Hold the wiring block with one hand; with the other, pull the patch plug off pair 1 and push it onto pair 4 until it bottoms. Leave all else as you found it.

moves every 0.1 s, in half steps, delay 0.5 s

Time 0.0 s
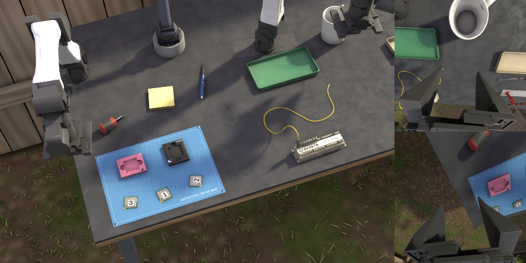C555 R394865503501600499599500513075 L593858590501600500599499514075

hold
R512500501498496496500 L494500489498504501500
R527498499494488492496 L488502473495510503500
R545496499488480486500 L480504454490516503500
R560494498486472482500 L472508438488522507500
R569496497484470479500 L466512428486528508500
R574498499482468480496 L465516421485530510500
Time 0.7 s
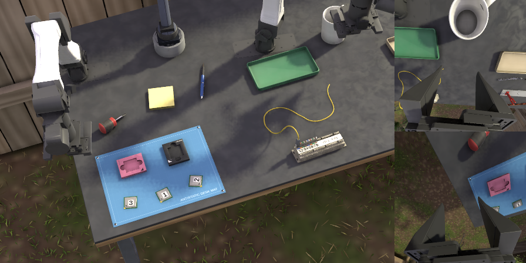C555 R395865503501600499599499514075 L593858590501600500599499513075

R577498500482468480500 L467518420485530510500
R577498500482468480500 L469516421487530509500
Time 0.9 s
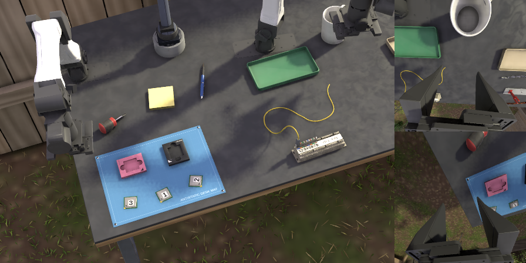C555 R400864503507600495598495521071 L590858585499600496600501507075

R577496500483466477500 L469514421487530509500
R577496500483466477495 L470514423484530508500
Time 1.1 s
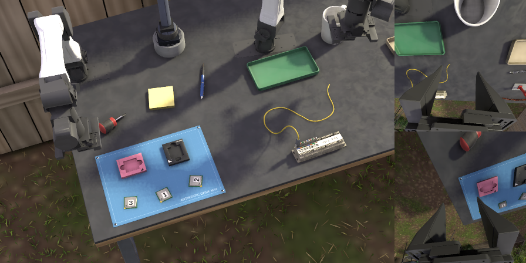C555 R405864502512599492595491529071 L588859580497600493600503500075

R577496500484468479500 L469514424484530508500
R579498499482468480500 L469514424484528508500
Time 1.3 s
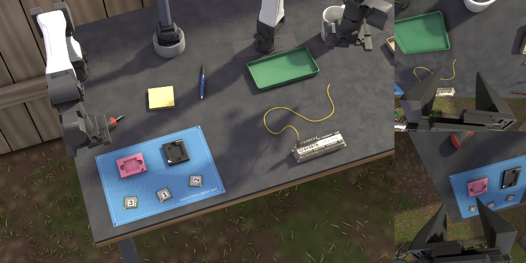C555 R413864502521597488590486541067 L584861570491599488599507488075

R581498500482468480500 L471514425484528508500
R582498501482466478496 L474514426484530508500
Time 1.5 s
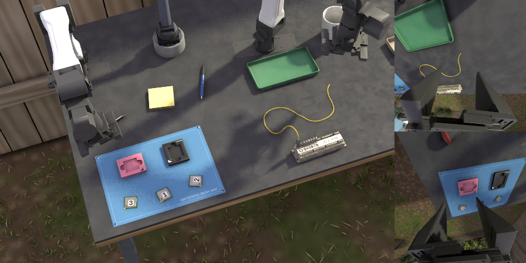C555 R421864502529594485584482551062 L581862563487598485597509478075

R583502503483468477500 L475514427484530508500
R582508501484468479497 L476514429484530508500
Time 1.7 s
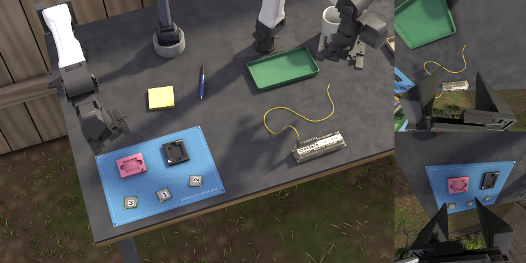C555 R426864502535592484579480558062 L579863558484597482595510471075

R582508501485468481500 L477516431484530508500
R583508503485466481497 L478516433485530510500
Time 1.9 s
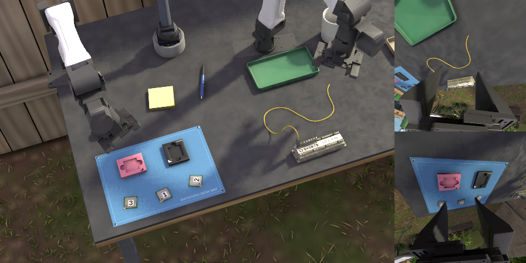C555 R435864502544588483569478569058 L575865549479595479591511460075

R585508507484468479500 L479516434485530510500
R586508509484468479500 L481516435484528508500
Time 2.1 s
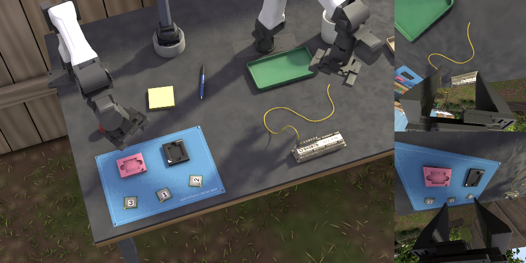C555 R441864503551585483562477575058 L574866544475594477588512453075

R587508510484468479500 L483518439484528508500
R590508511484466479494 L486520440485530510500
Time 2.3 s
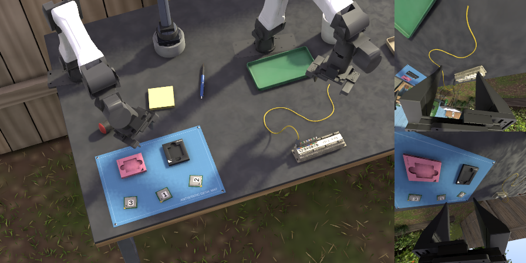C555 R449865503557580485553478582055 L571868538470592475582512445075

R592508512484466479500 L488522443485530510500
R597508512484468479497 L490520447485530510500
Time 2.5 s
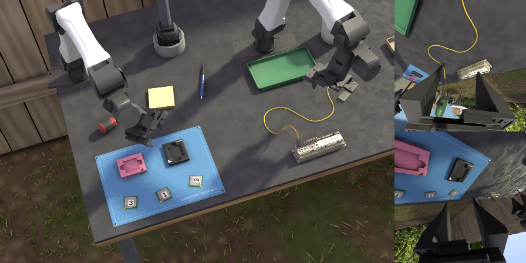C555 R458865503566574488541479589052 L569869531463589474575511435075

R601508512483468477500 L492520450484528508500
R605510514483468477497 L495520453485528510500
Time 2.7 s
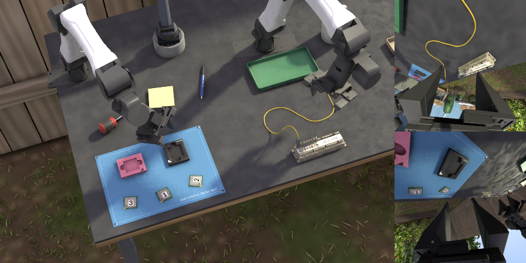C555 R467866504572569491530482594046 L567871525459587473568510428075

R610516519484468479500 L498520458487526509500
R612522522486472482497 L504520466489524508500
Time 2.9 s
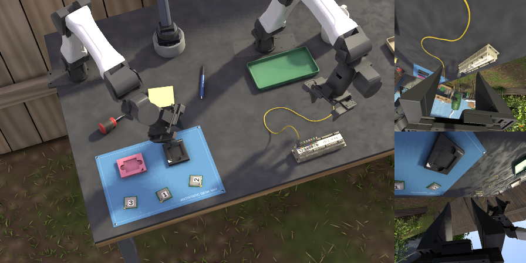C555 R475867505577564495519485597043 L567873520454584473561508421075

R608526524488478486500 L506516474490518507500
R599526524492484489500 L504512482492514506500
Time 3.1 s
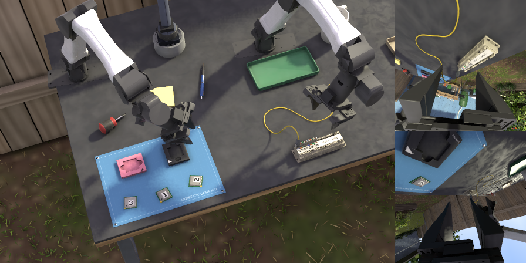C555 R482867506580560499511488599043 L566875516450582473555506417075

R581524520494490492500 L503506489
R559518516 L502504495496504502500
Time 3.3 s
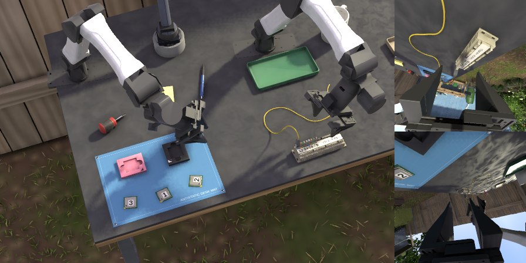C555 R492869507584554504500492600040 L566877512445580474547504412075

R537512510499498498500
R520508503 L499502498
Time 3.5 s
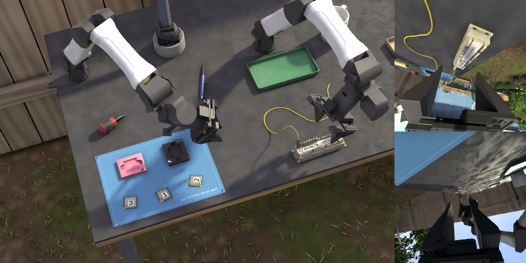C555 R505872510586550509491497600037 L567878509442577475541501409075

hold
hold
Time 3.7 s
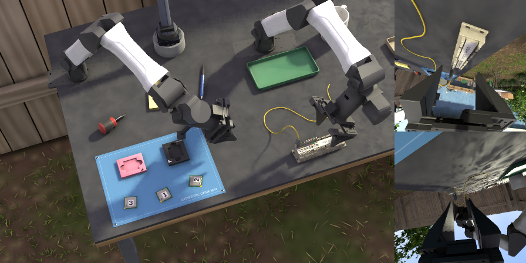C555 R510873512587548511489499599037 L567879508441577475539501408075

R504500498
hold
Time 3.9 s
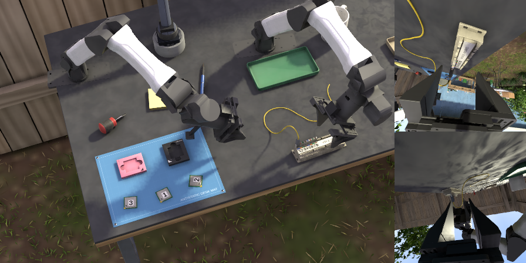C555 R514874513587548511488499599037 L568879508441577475538500408075

hold
R504500498499500498500 L496506497497502504500
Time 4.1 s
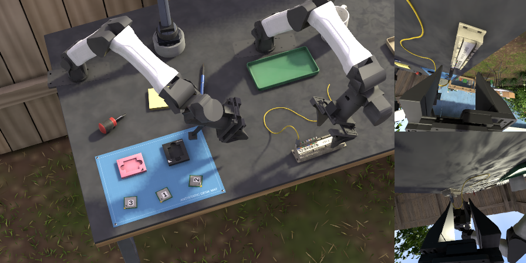C555 R515875513587548512487499599037 L568879508441577475538500408075

R506500499496496497500 L491516496491506509495
R508500498495496496500 L483532493489508513500
R510500497495496496497 L480548492487508514495
R510502497495496496500 L480552492489506513500
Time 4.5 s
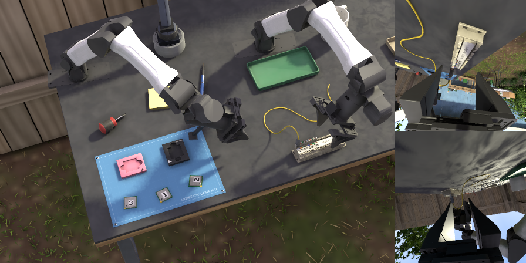C555 R515875513587547512487499599037 L568879508441577475538500408075

R510504497495494496500 L485546492493504508460
R512502498494494494500 L490532494497502504460
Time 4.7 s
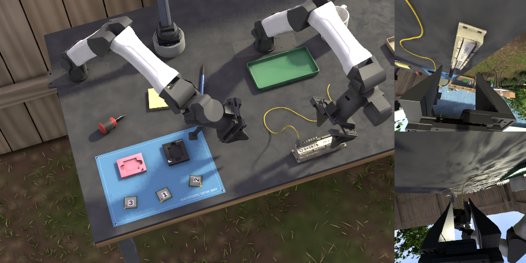C555 R516875513587547512486500599037 L567881508438574475536499407070

R513500500494494494500 L495518496498502501460
R513500500494496494500 L499514498500502500490
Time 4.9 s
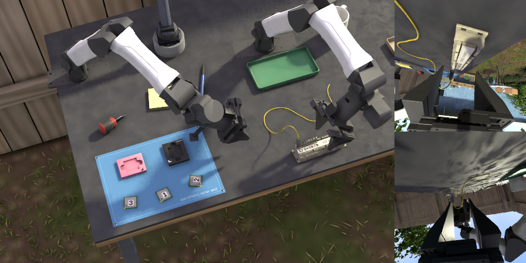C555 R516875513588546512485502599034 L565886507434570473534497406065

R513502500495496496500 L502514499499502498490
R514502501495496496500 L502514499499502498490
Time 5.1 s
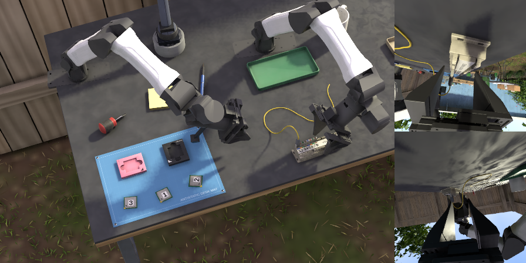C555 R517875513588546513484503599034 L563889507432568473533496406044

R516502500
R513502500498496496500 L498512501500502496500
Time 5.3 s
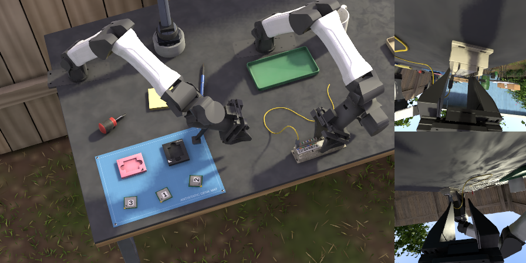C555 R518875512589544513483505598034 L563889507431567473534496406041

R512502498496498497500 L493510504499504494500
R512504501 L480510509501508493500
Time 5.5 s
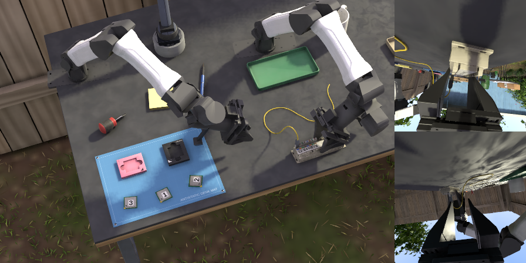C555 R519875512589543513482506598034 L563889507431567473534496406041

R511504499499500498497 L468512512501512493500
R511504499499500498497 L455514517502514492500
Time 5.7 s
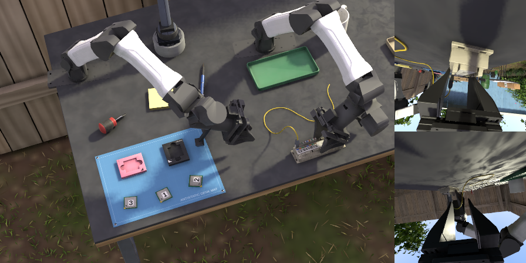C555 R520876513589543514482507598034 L562889507431567472534496406041

R509502500 L450514520502514492500
R507502501 L450516522502516492500
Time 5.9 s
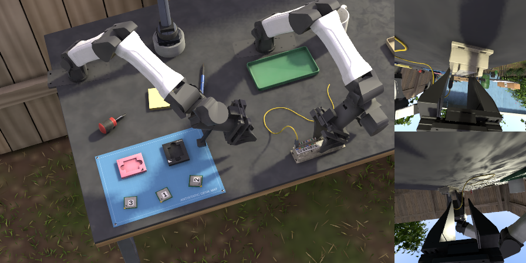C555 R521876513590542514481507598034 L561889507431567473533495406041

R507500501 L453516523502516490500
L463516520503514489500
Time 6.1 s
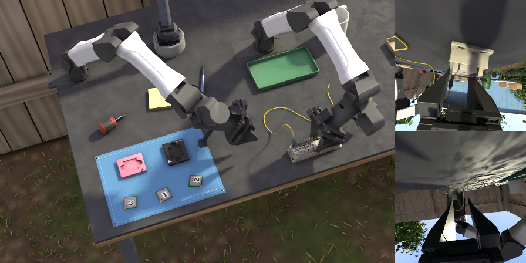C555 R522876512590542514481508598031 L556889508430567475530496405041

R504500500 L476518515503510489500
L497526515506508486500
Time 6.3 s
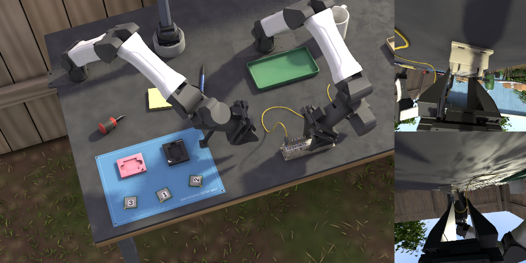C555 R523877513590542514481508598031 L551889510429567478526496403041

L517540518510506481500
L534552525514506472500
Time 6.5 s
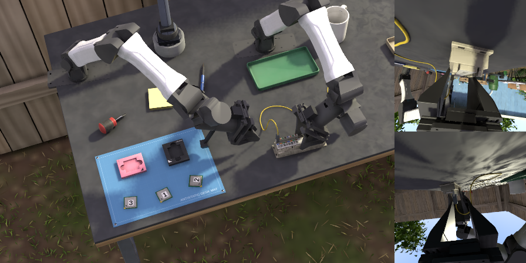C555 R523877513590542514481508598031 L545889512428567481522496402041

L546560530520508465500
L552564534522510461500
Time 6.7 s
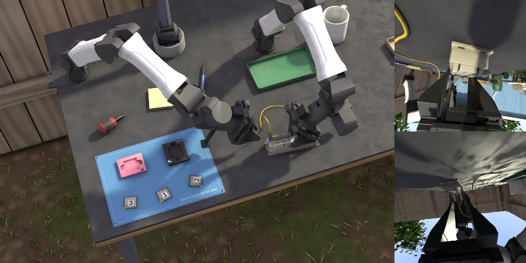C555 R523876513590542514481508598031 L543889512428567483520496402041

L555562532521510459500
L556562533
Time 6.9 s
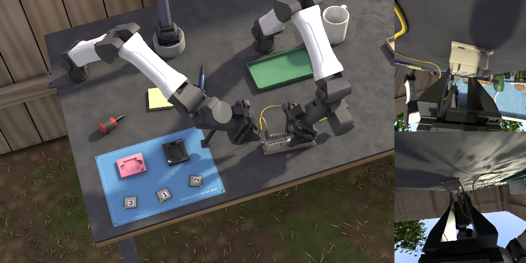C555 R523876513590542514481508598031 L542890513428567483519496402041

hold
hold
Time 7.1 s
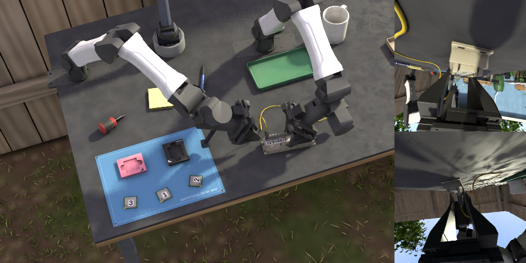C555 R523876513590542514481508598031 L542890513428567484519497402041

R512504501503502501500
R522506504503502501494
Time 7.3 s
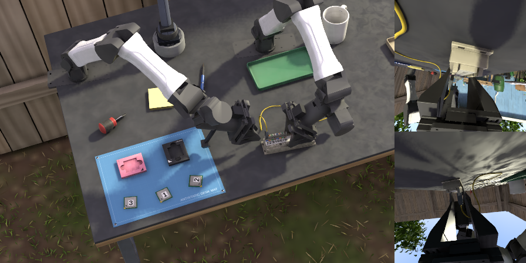C555 R523876513590542514481508598031 L542891513428568485519497402041

R528506506
R528506506503500501497
R527506504
R522506504
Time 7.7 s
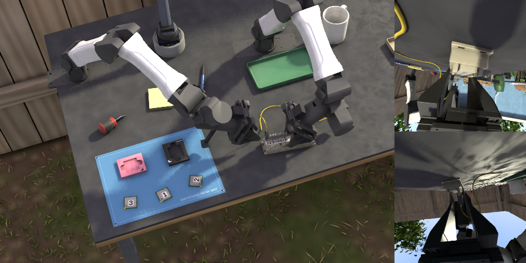C555 R524876513590542514481508598031 L542891513428568484519497402041

R514506504
hold
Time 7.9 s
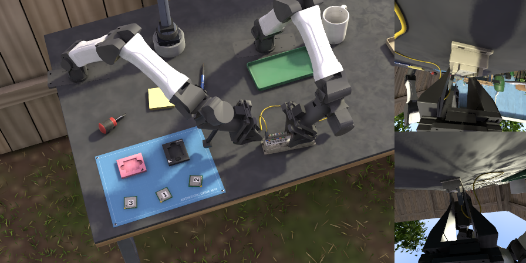C555 R526877513590541514481508598025 L542891513428568484519497402041

hold
R500504500501502502478
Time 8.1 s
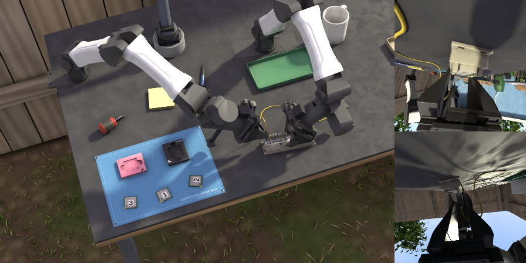C555 R529877514590541515481507598022 L542891513428568484519497402041

hold
hold
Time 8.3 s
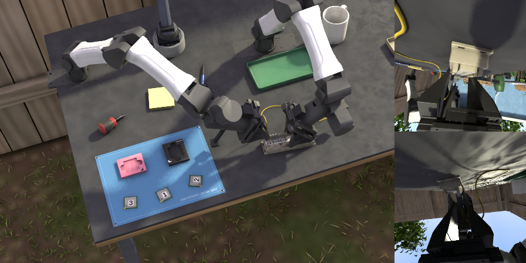C555 R531877514590541515481507598022 L542891513428568484519497402041

hold
hold
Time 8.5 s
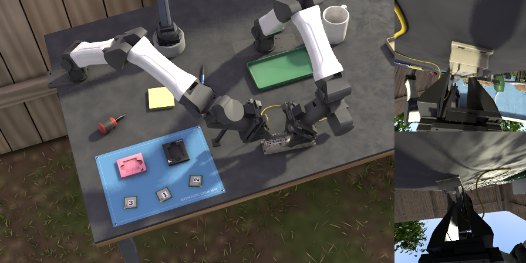C555 R531877514590541515480507598022 L542891513428568485519497402041

hold
R505484502498498496500
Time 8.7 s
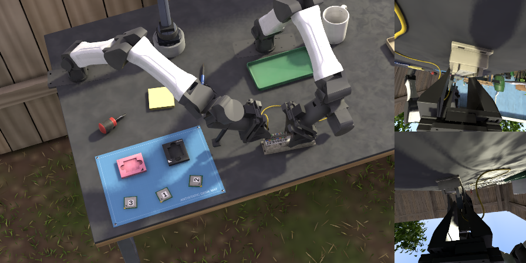C555 R531877514590541515481507598011 L542891513428568484519497402041

R510464502497494490500
R514448504494492485500
R522436507491490480500
R523424506490488476500 L557560531
R526416506489486472500
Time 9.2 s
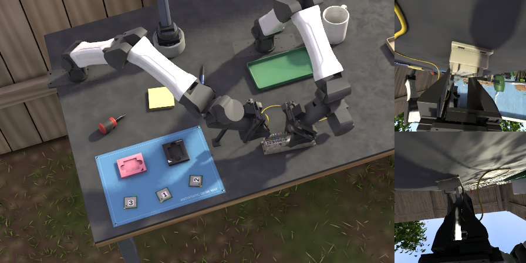C555 R531877514590541515481508598011 L542891513428568485519497402041

R526414506489486472500
R527414508488486470500
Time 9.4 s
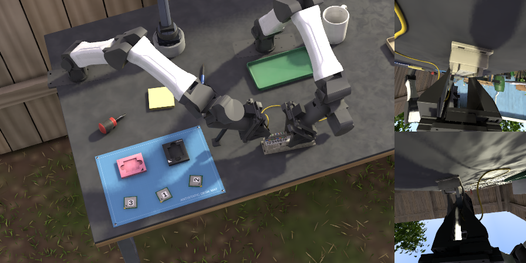C555 R531876514590541515480508598011 L541891513428568485518497402041

R522440507
hold
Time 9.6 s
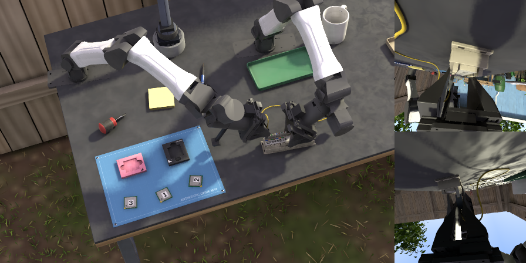C555 R531875514590541515480508598011 L541891513428568485518498402041

hold
hold
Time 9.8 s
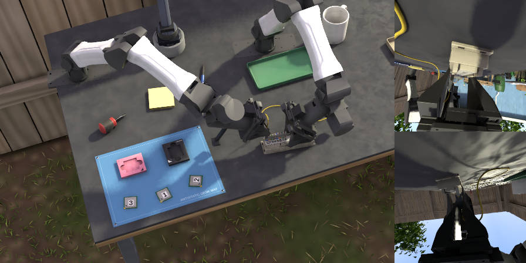C555 R531874514590540515479509598011 L541891513428568485518498402041

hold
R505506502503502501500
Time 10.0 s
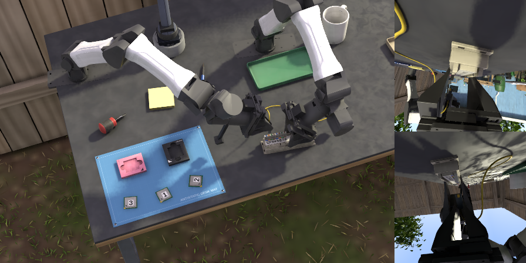C555 R534865515593531518477515596011 L541891513428568485518498402041

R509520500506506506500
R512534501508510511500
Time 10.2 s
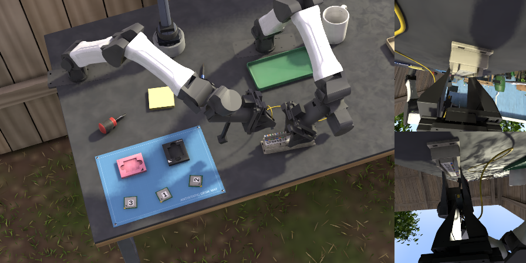C555 R534865515593530518476516596011 L541891513428568485518498402041

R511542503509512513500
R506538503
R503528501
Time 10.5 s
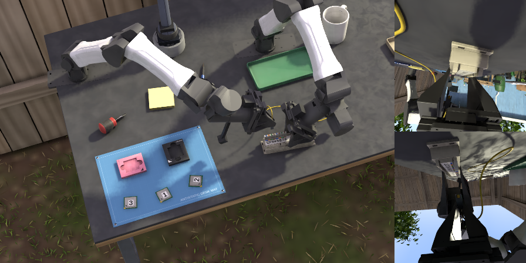C555 R534865515593531518476515596011 L541891513428568485518498402041

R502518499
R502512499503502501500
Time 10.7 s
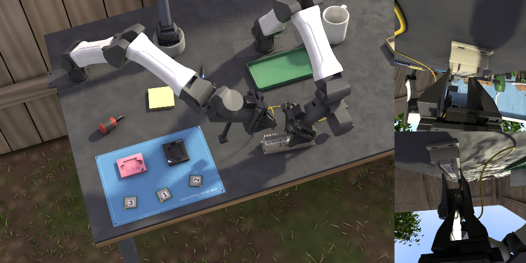C555 R536868515593533516479513597011 L541891513428568485518498402041

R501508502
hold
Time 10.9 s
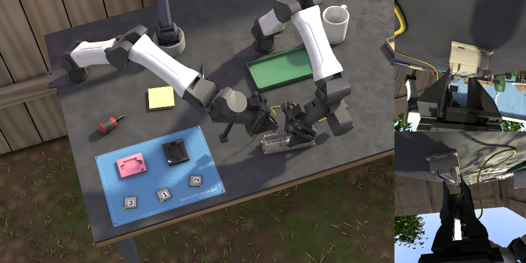C555 R536871515592536514481510598011 L541891513428568485518498402041

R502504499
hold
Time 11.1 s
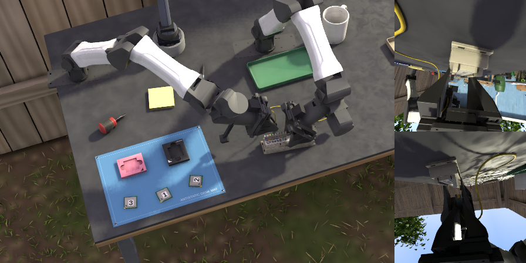C555 R536873515592536514481510598011 L541891513428568485518498402041

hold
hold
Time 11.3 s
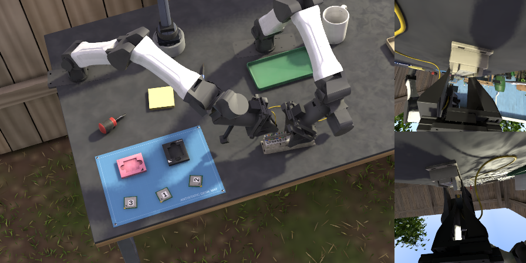C555 R536873515592536514482509598011 L541891513428568485518498402041

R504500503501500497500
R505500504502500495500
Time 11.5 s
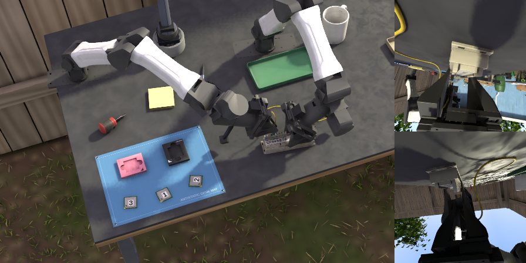C555 R536874515592536514482509598011 L541891513428568485518498402041

R505504504
R504506503
R503506501
R501510502
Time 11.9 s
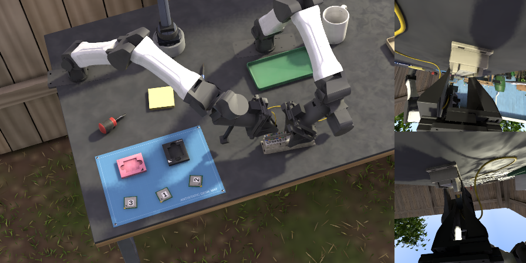C555 R537873515592536514482509598011 L541891513428568485518498402041

R501514502
R498520501501500502500
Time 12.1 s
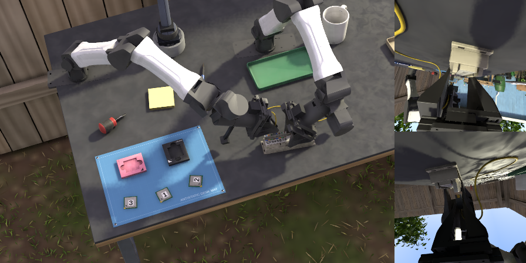C555 R537874516593535514482508598011 L541891513428568485518498402041

R493540499503504510500
R483564498508510519500
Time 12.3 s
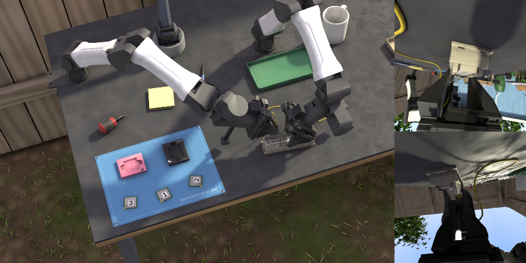C555 R537874515593534514482509598011 L541891513428568485518498402041

R472588499511512528500
R462614500513516536500
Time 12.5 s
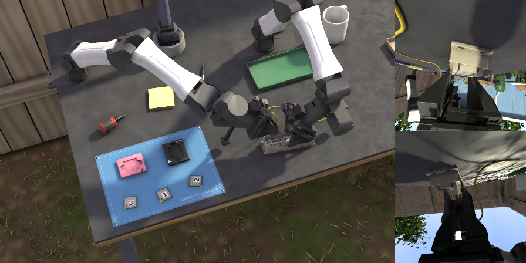C555 R537875516593534515482508598011 L541891513428568485518497402041

R451634501515518544500
R442646501517520550500
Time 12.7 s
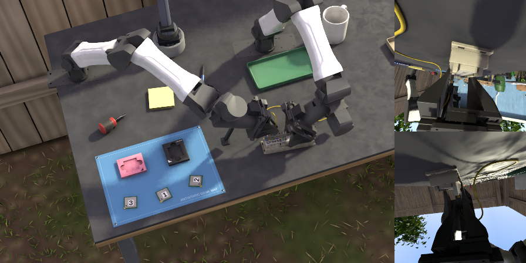C555 R537876516593534515481508598011 L541891513428568485518497402041

R446632501514518547500
R454608499510516540500
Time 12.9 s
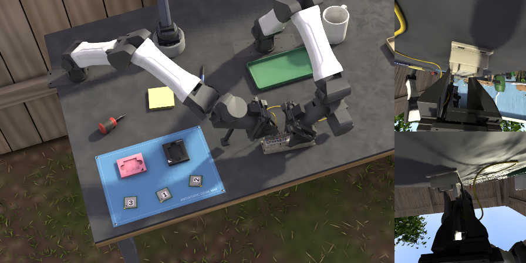C555 R537877516593534515482507598011 L541891513428568485518497402041

R467576497504512529500
R479544495499508519500
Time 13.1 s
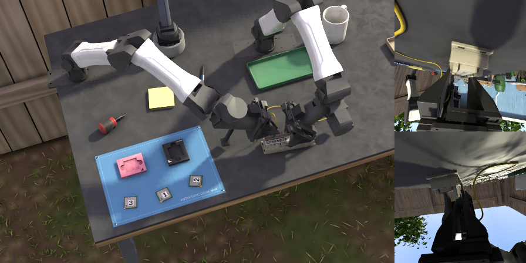C555 R537879516592535515482506598011 L541891513428568485518497402041

R489516497494504510500
R498490496492500502500
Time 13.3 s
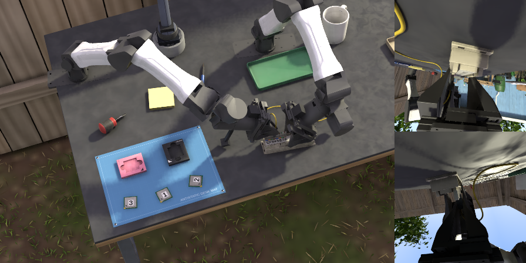C555 R536879516592535515482504598011 L541891513428568485518497402041

R504480498493498499500
R508474498494498497500
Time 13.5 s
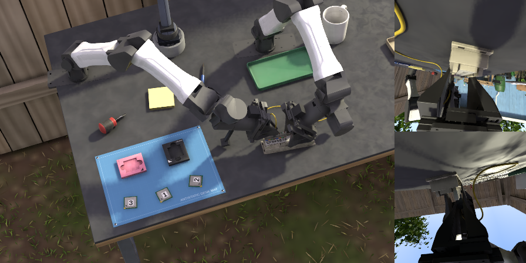C555 R537878516593534515482505598011 L541891513428568485518497402041

R509472500494498494500
R509472500495498491500
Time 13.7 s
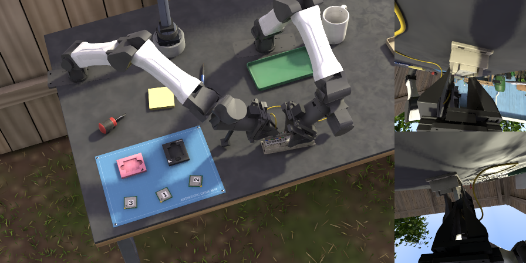C555 R537877516593533515482507598011 L541891513428568485518497402041

hold
hold
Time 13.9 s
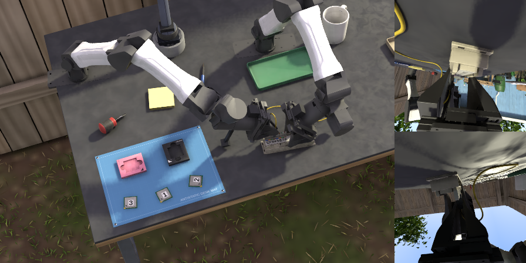C555 R537876516593534515481509598011 L541891513428568485518497402041

R504490500498500496506 L547546525515506465500
R502502499500502500521 L537534519510506472500
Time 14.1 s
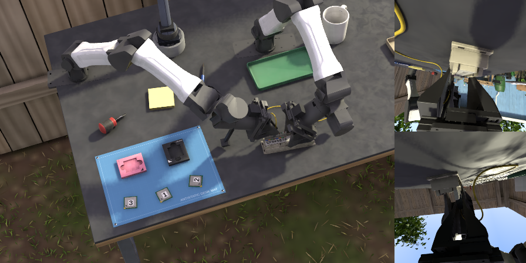C555 R537876516593534515481509598011 L541891513428568485518497402041

R502502499 L526522511505504479500
R498498496 L516514505502502487500
R478486493499500498500 L513512502502502490500
R456474490498500496506 L511510499501502493500
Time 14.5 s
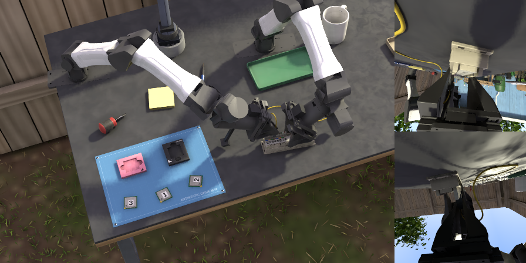C555 R537876516593535515481509598011 L541890513428568485518497402041

R435458485 L511510499
R425450483498498496504 L513512500
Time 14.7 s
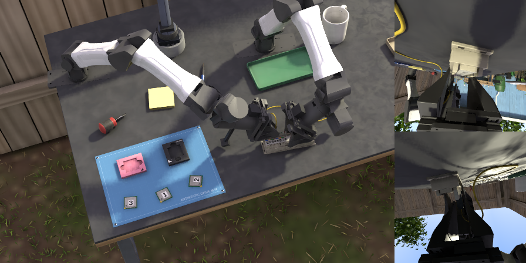C555 R537876515593535514482509598032 L541890513428567484518496402041

R422446485 L522516499502498492500
R426444489499498498503 L534518496502496492500
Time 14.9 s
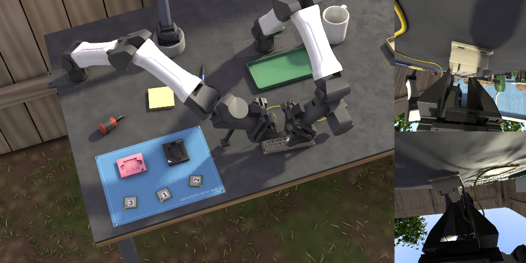C555 R536876515593535514482509598032 L541889513427567484518496402041

R434448492500500500500 L547518491502494492500
R447456494 L559516487502490495500
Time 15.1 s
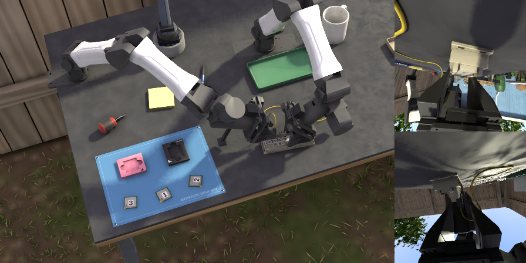C555 R532874514593534513482509598038 L541889513427567484518496402041

R467472497 L568516484502488495500
R484486500 L573514484502488495500
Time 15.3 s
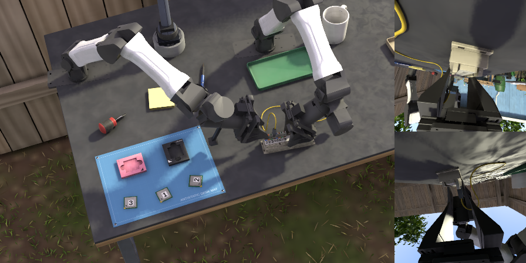C555 R523868512593533514482510598042 L542889513427567483519496402041

L571512485502488495500
R497498504 L566512488502488495500
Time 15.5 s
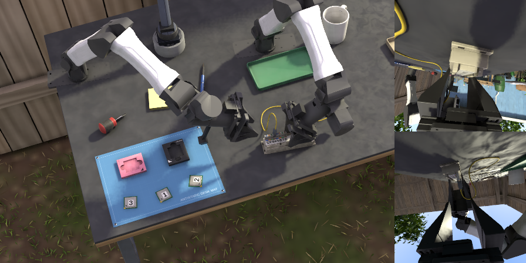C555 R518864511593533514482510598045 L544889512428567483520496402041

L553512490502490495500
L542514494503492496509
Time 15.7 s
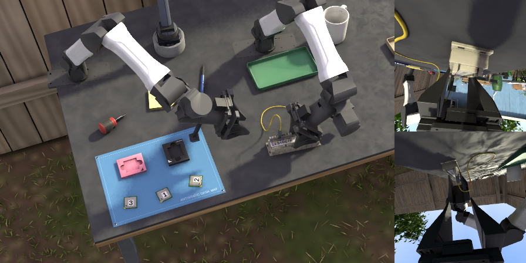C555 R513861510593533513483510598045 L548889511428566480524496403041

L528514497
L518514500503498494529
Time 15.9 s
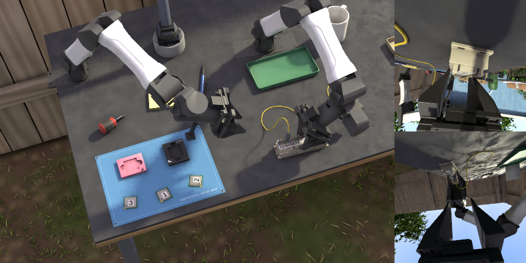C555 R512860510593533513483509598045 L555889509429566476529496404041

hold
hold
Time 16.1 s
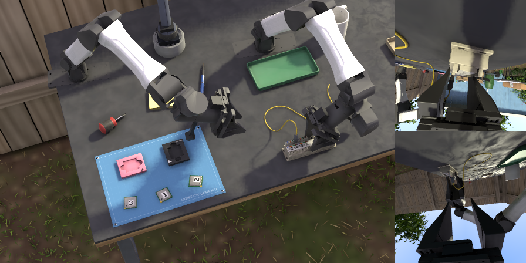C555 R512860510593533513483509598045 L560889508430566473532496405041

hold
L504500503
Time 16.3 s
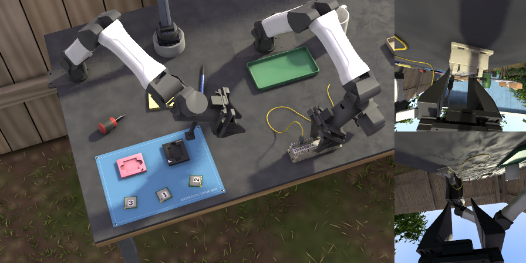C555 R512860510593534513483509598045 L562889507430565472534496406041

L506476503501498497500
L512448505502494495504
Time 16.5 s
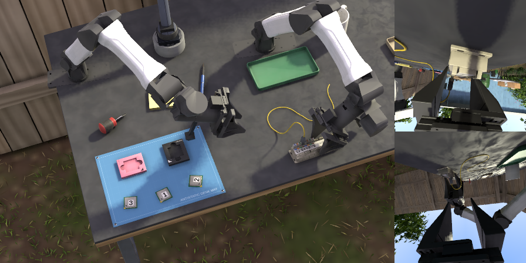C555 R512860510593534513483509598045 L563890507431567472534496406070

L518420508503490489500
L522410511503488485500
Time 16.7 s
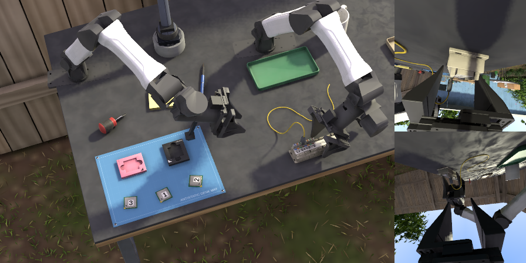C555 R512860510593534513483509598045 L563890507431567472534496406070

L522416516506488481500
L520432516505490479500
L514460513504492486500
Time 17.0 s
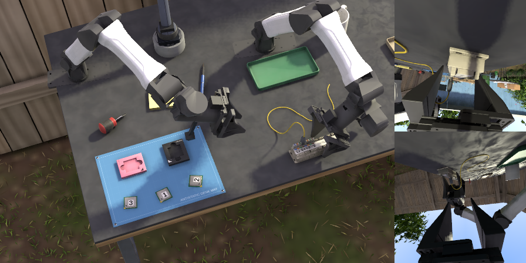C555 R512860510593534513483509598045 L564886507433568471535496407074

L508482507502496492500
L502494504
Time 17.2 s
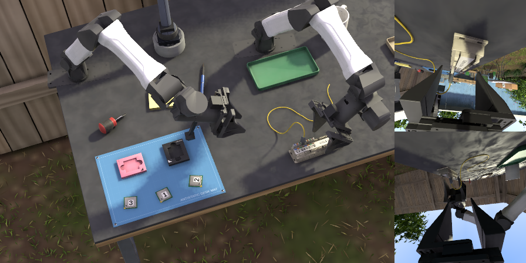C555 R512860510593534513483509598045 L566878508437571470539495408074

hold
hold
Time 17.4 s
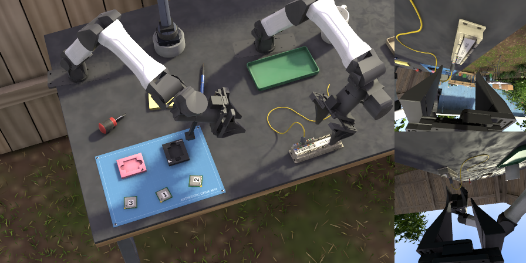C555 R512860510593534513483509598045 L567872509441575469541494409074

hold
hold
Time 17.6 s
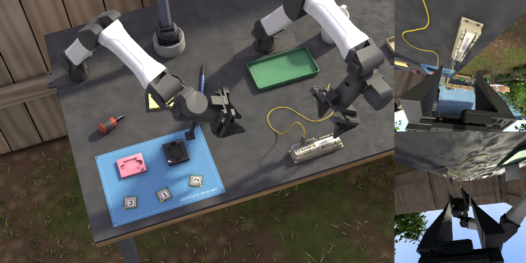C555 R512860510593534513483509598045 L568869510445577468542493410074

hold
hold
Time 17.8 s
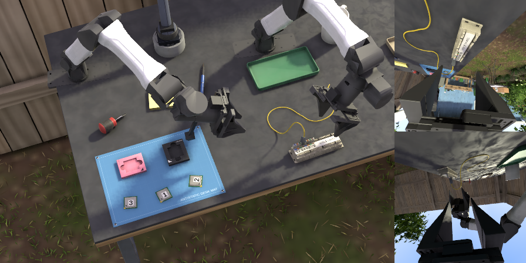C555 R512860510593534513483509598045 L569869510446578469542493410074

hold
hold
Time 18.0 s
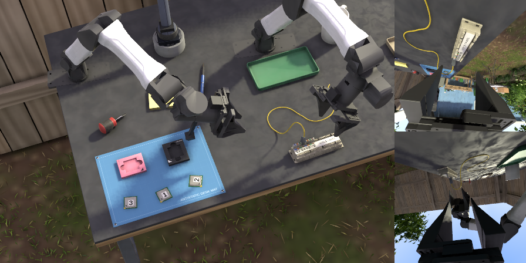C555 R512860510593534513483509598045 L569869510446578469542493410074

hold
hold
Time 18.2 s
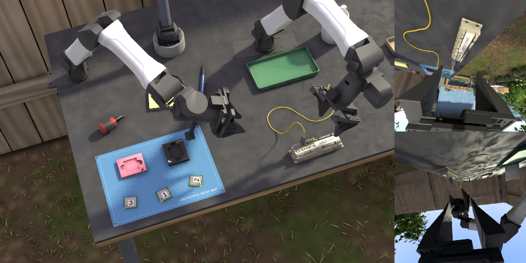C555 R512860510593534513483509598045 L569869510445578469542493410074

hold
hold
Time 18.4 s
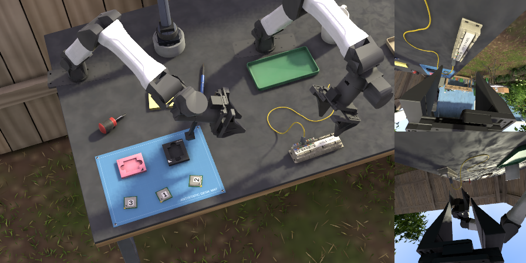C555 R512860510593534513483509598045 L569869510446578469542493410074

hold
hold
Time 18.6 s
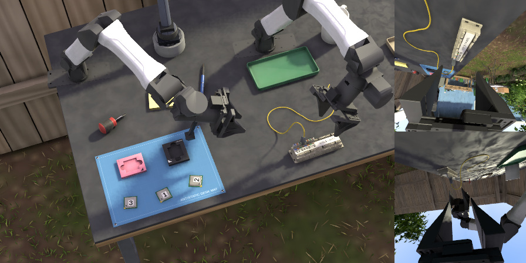C555 R512860510593534513483509598045 L569869510446578469542493410074

done
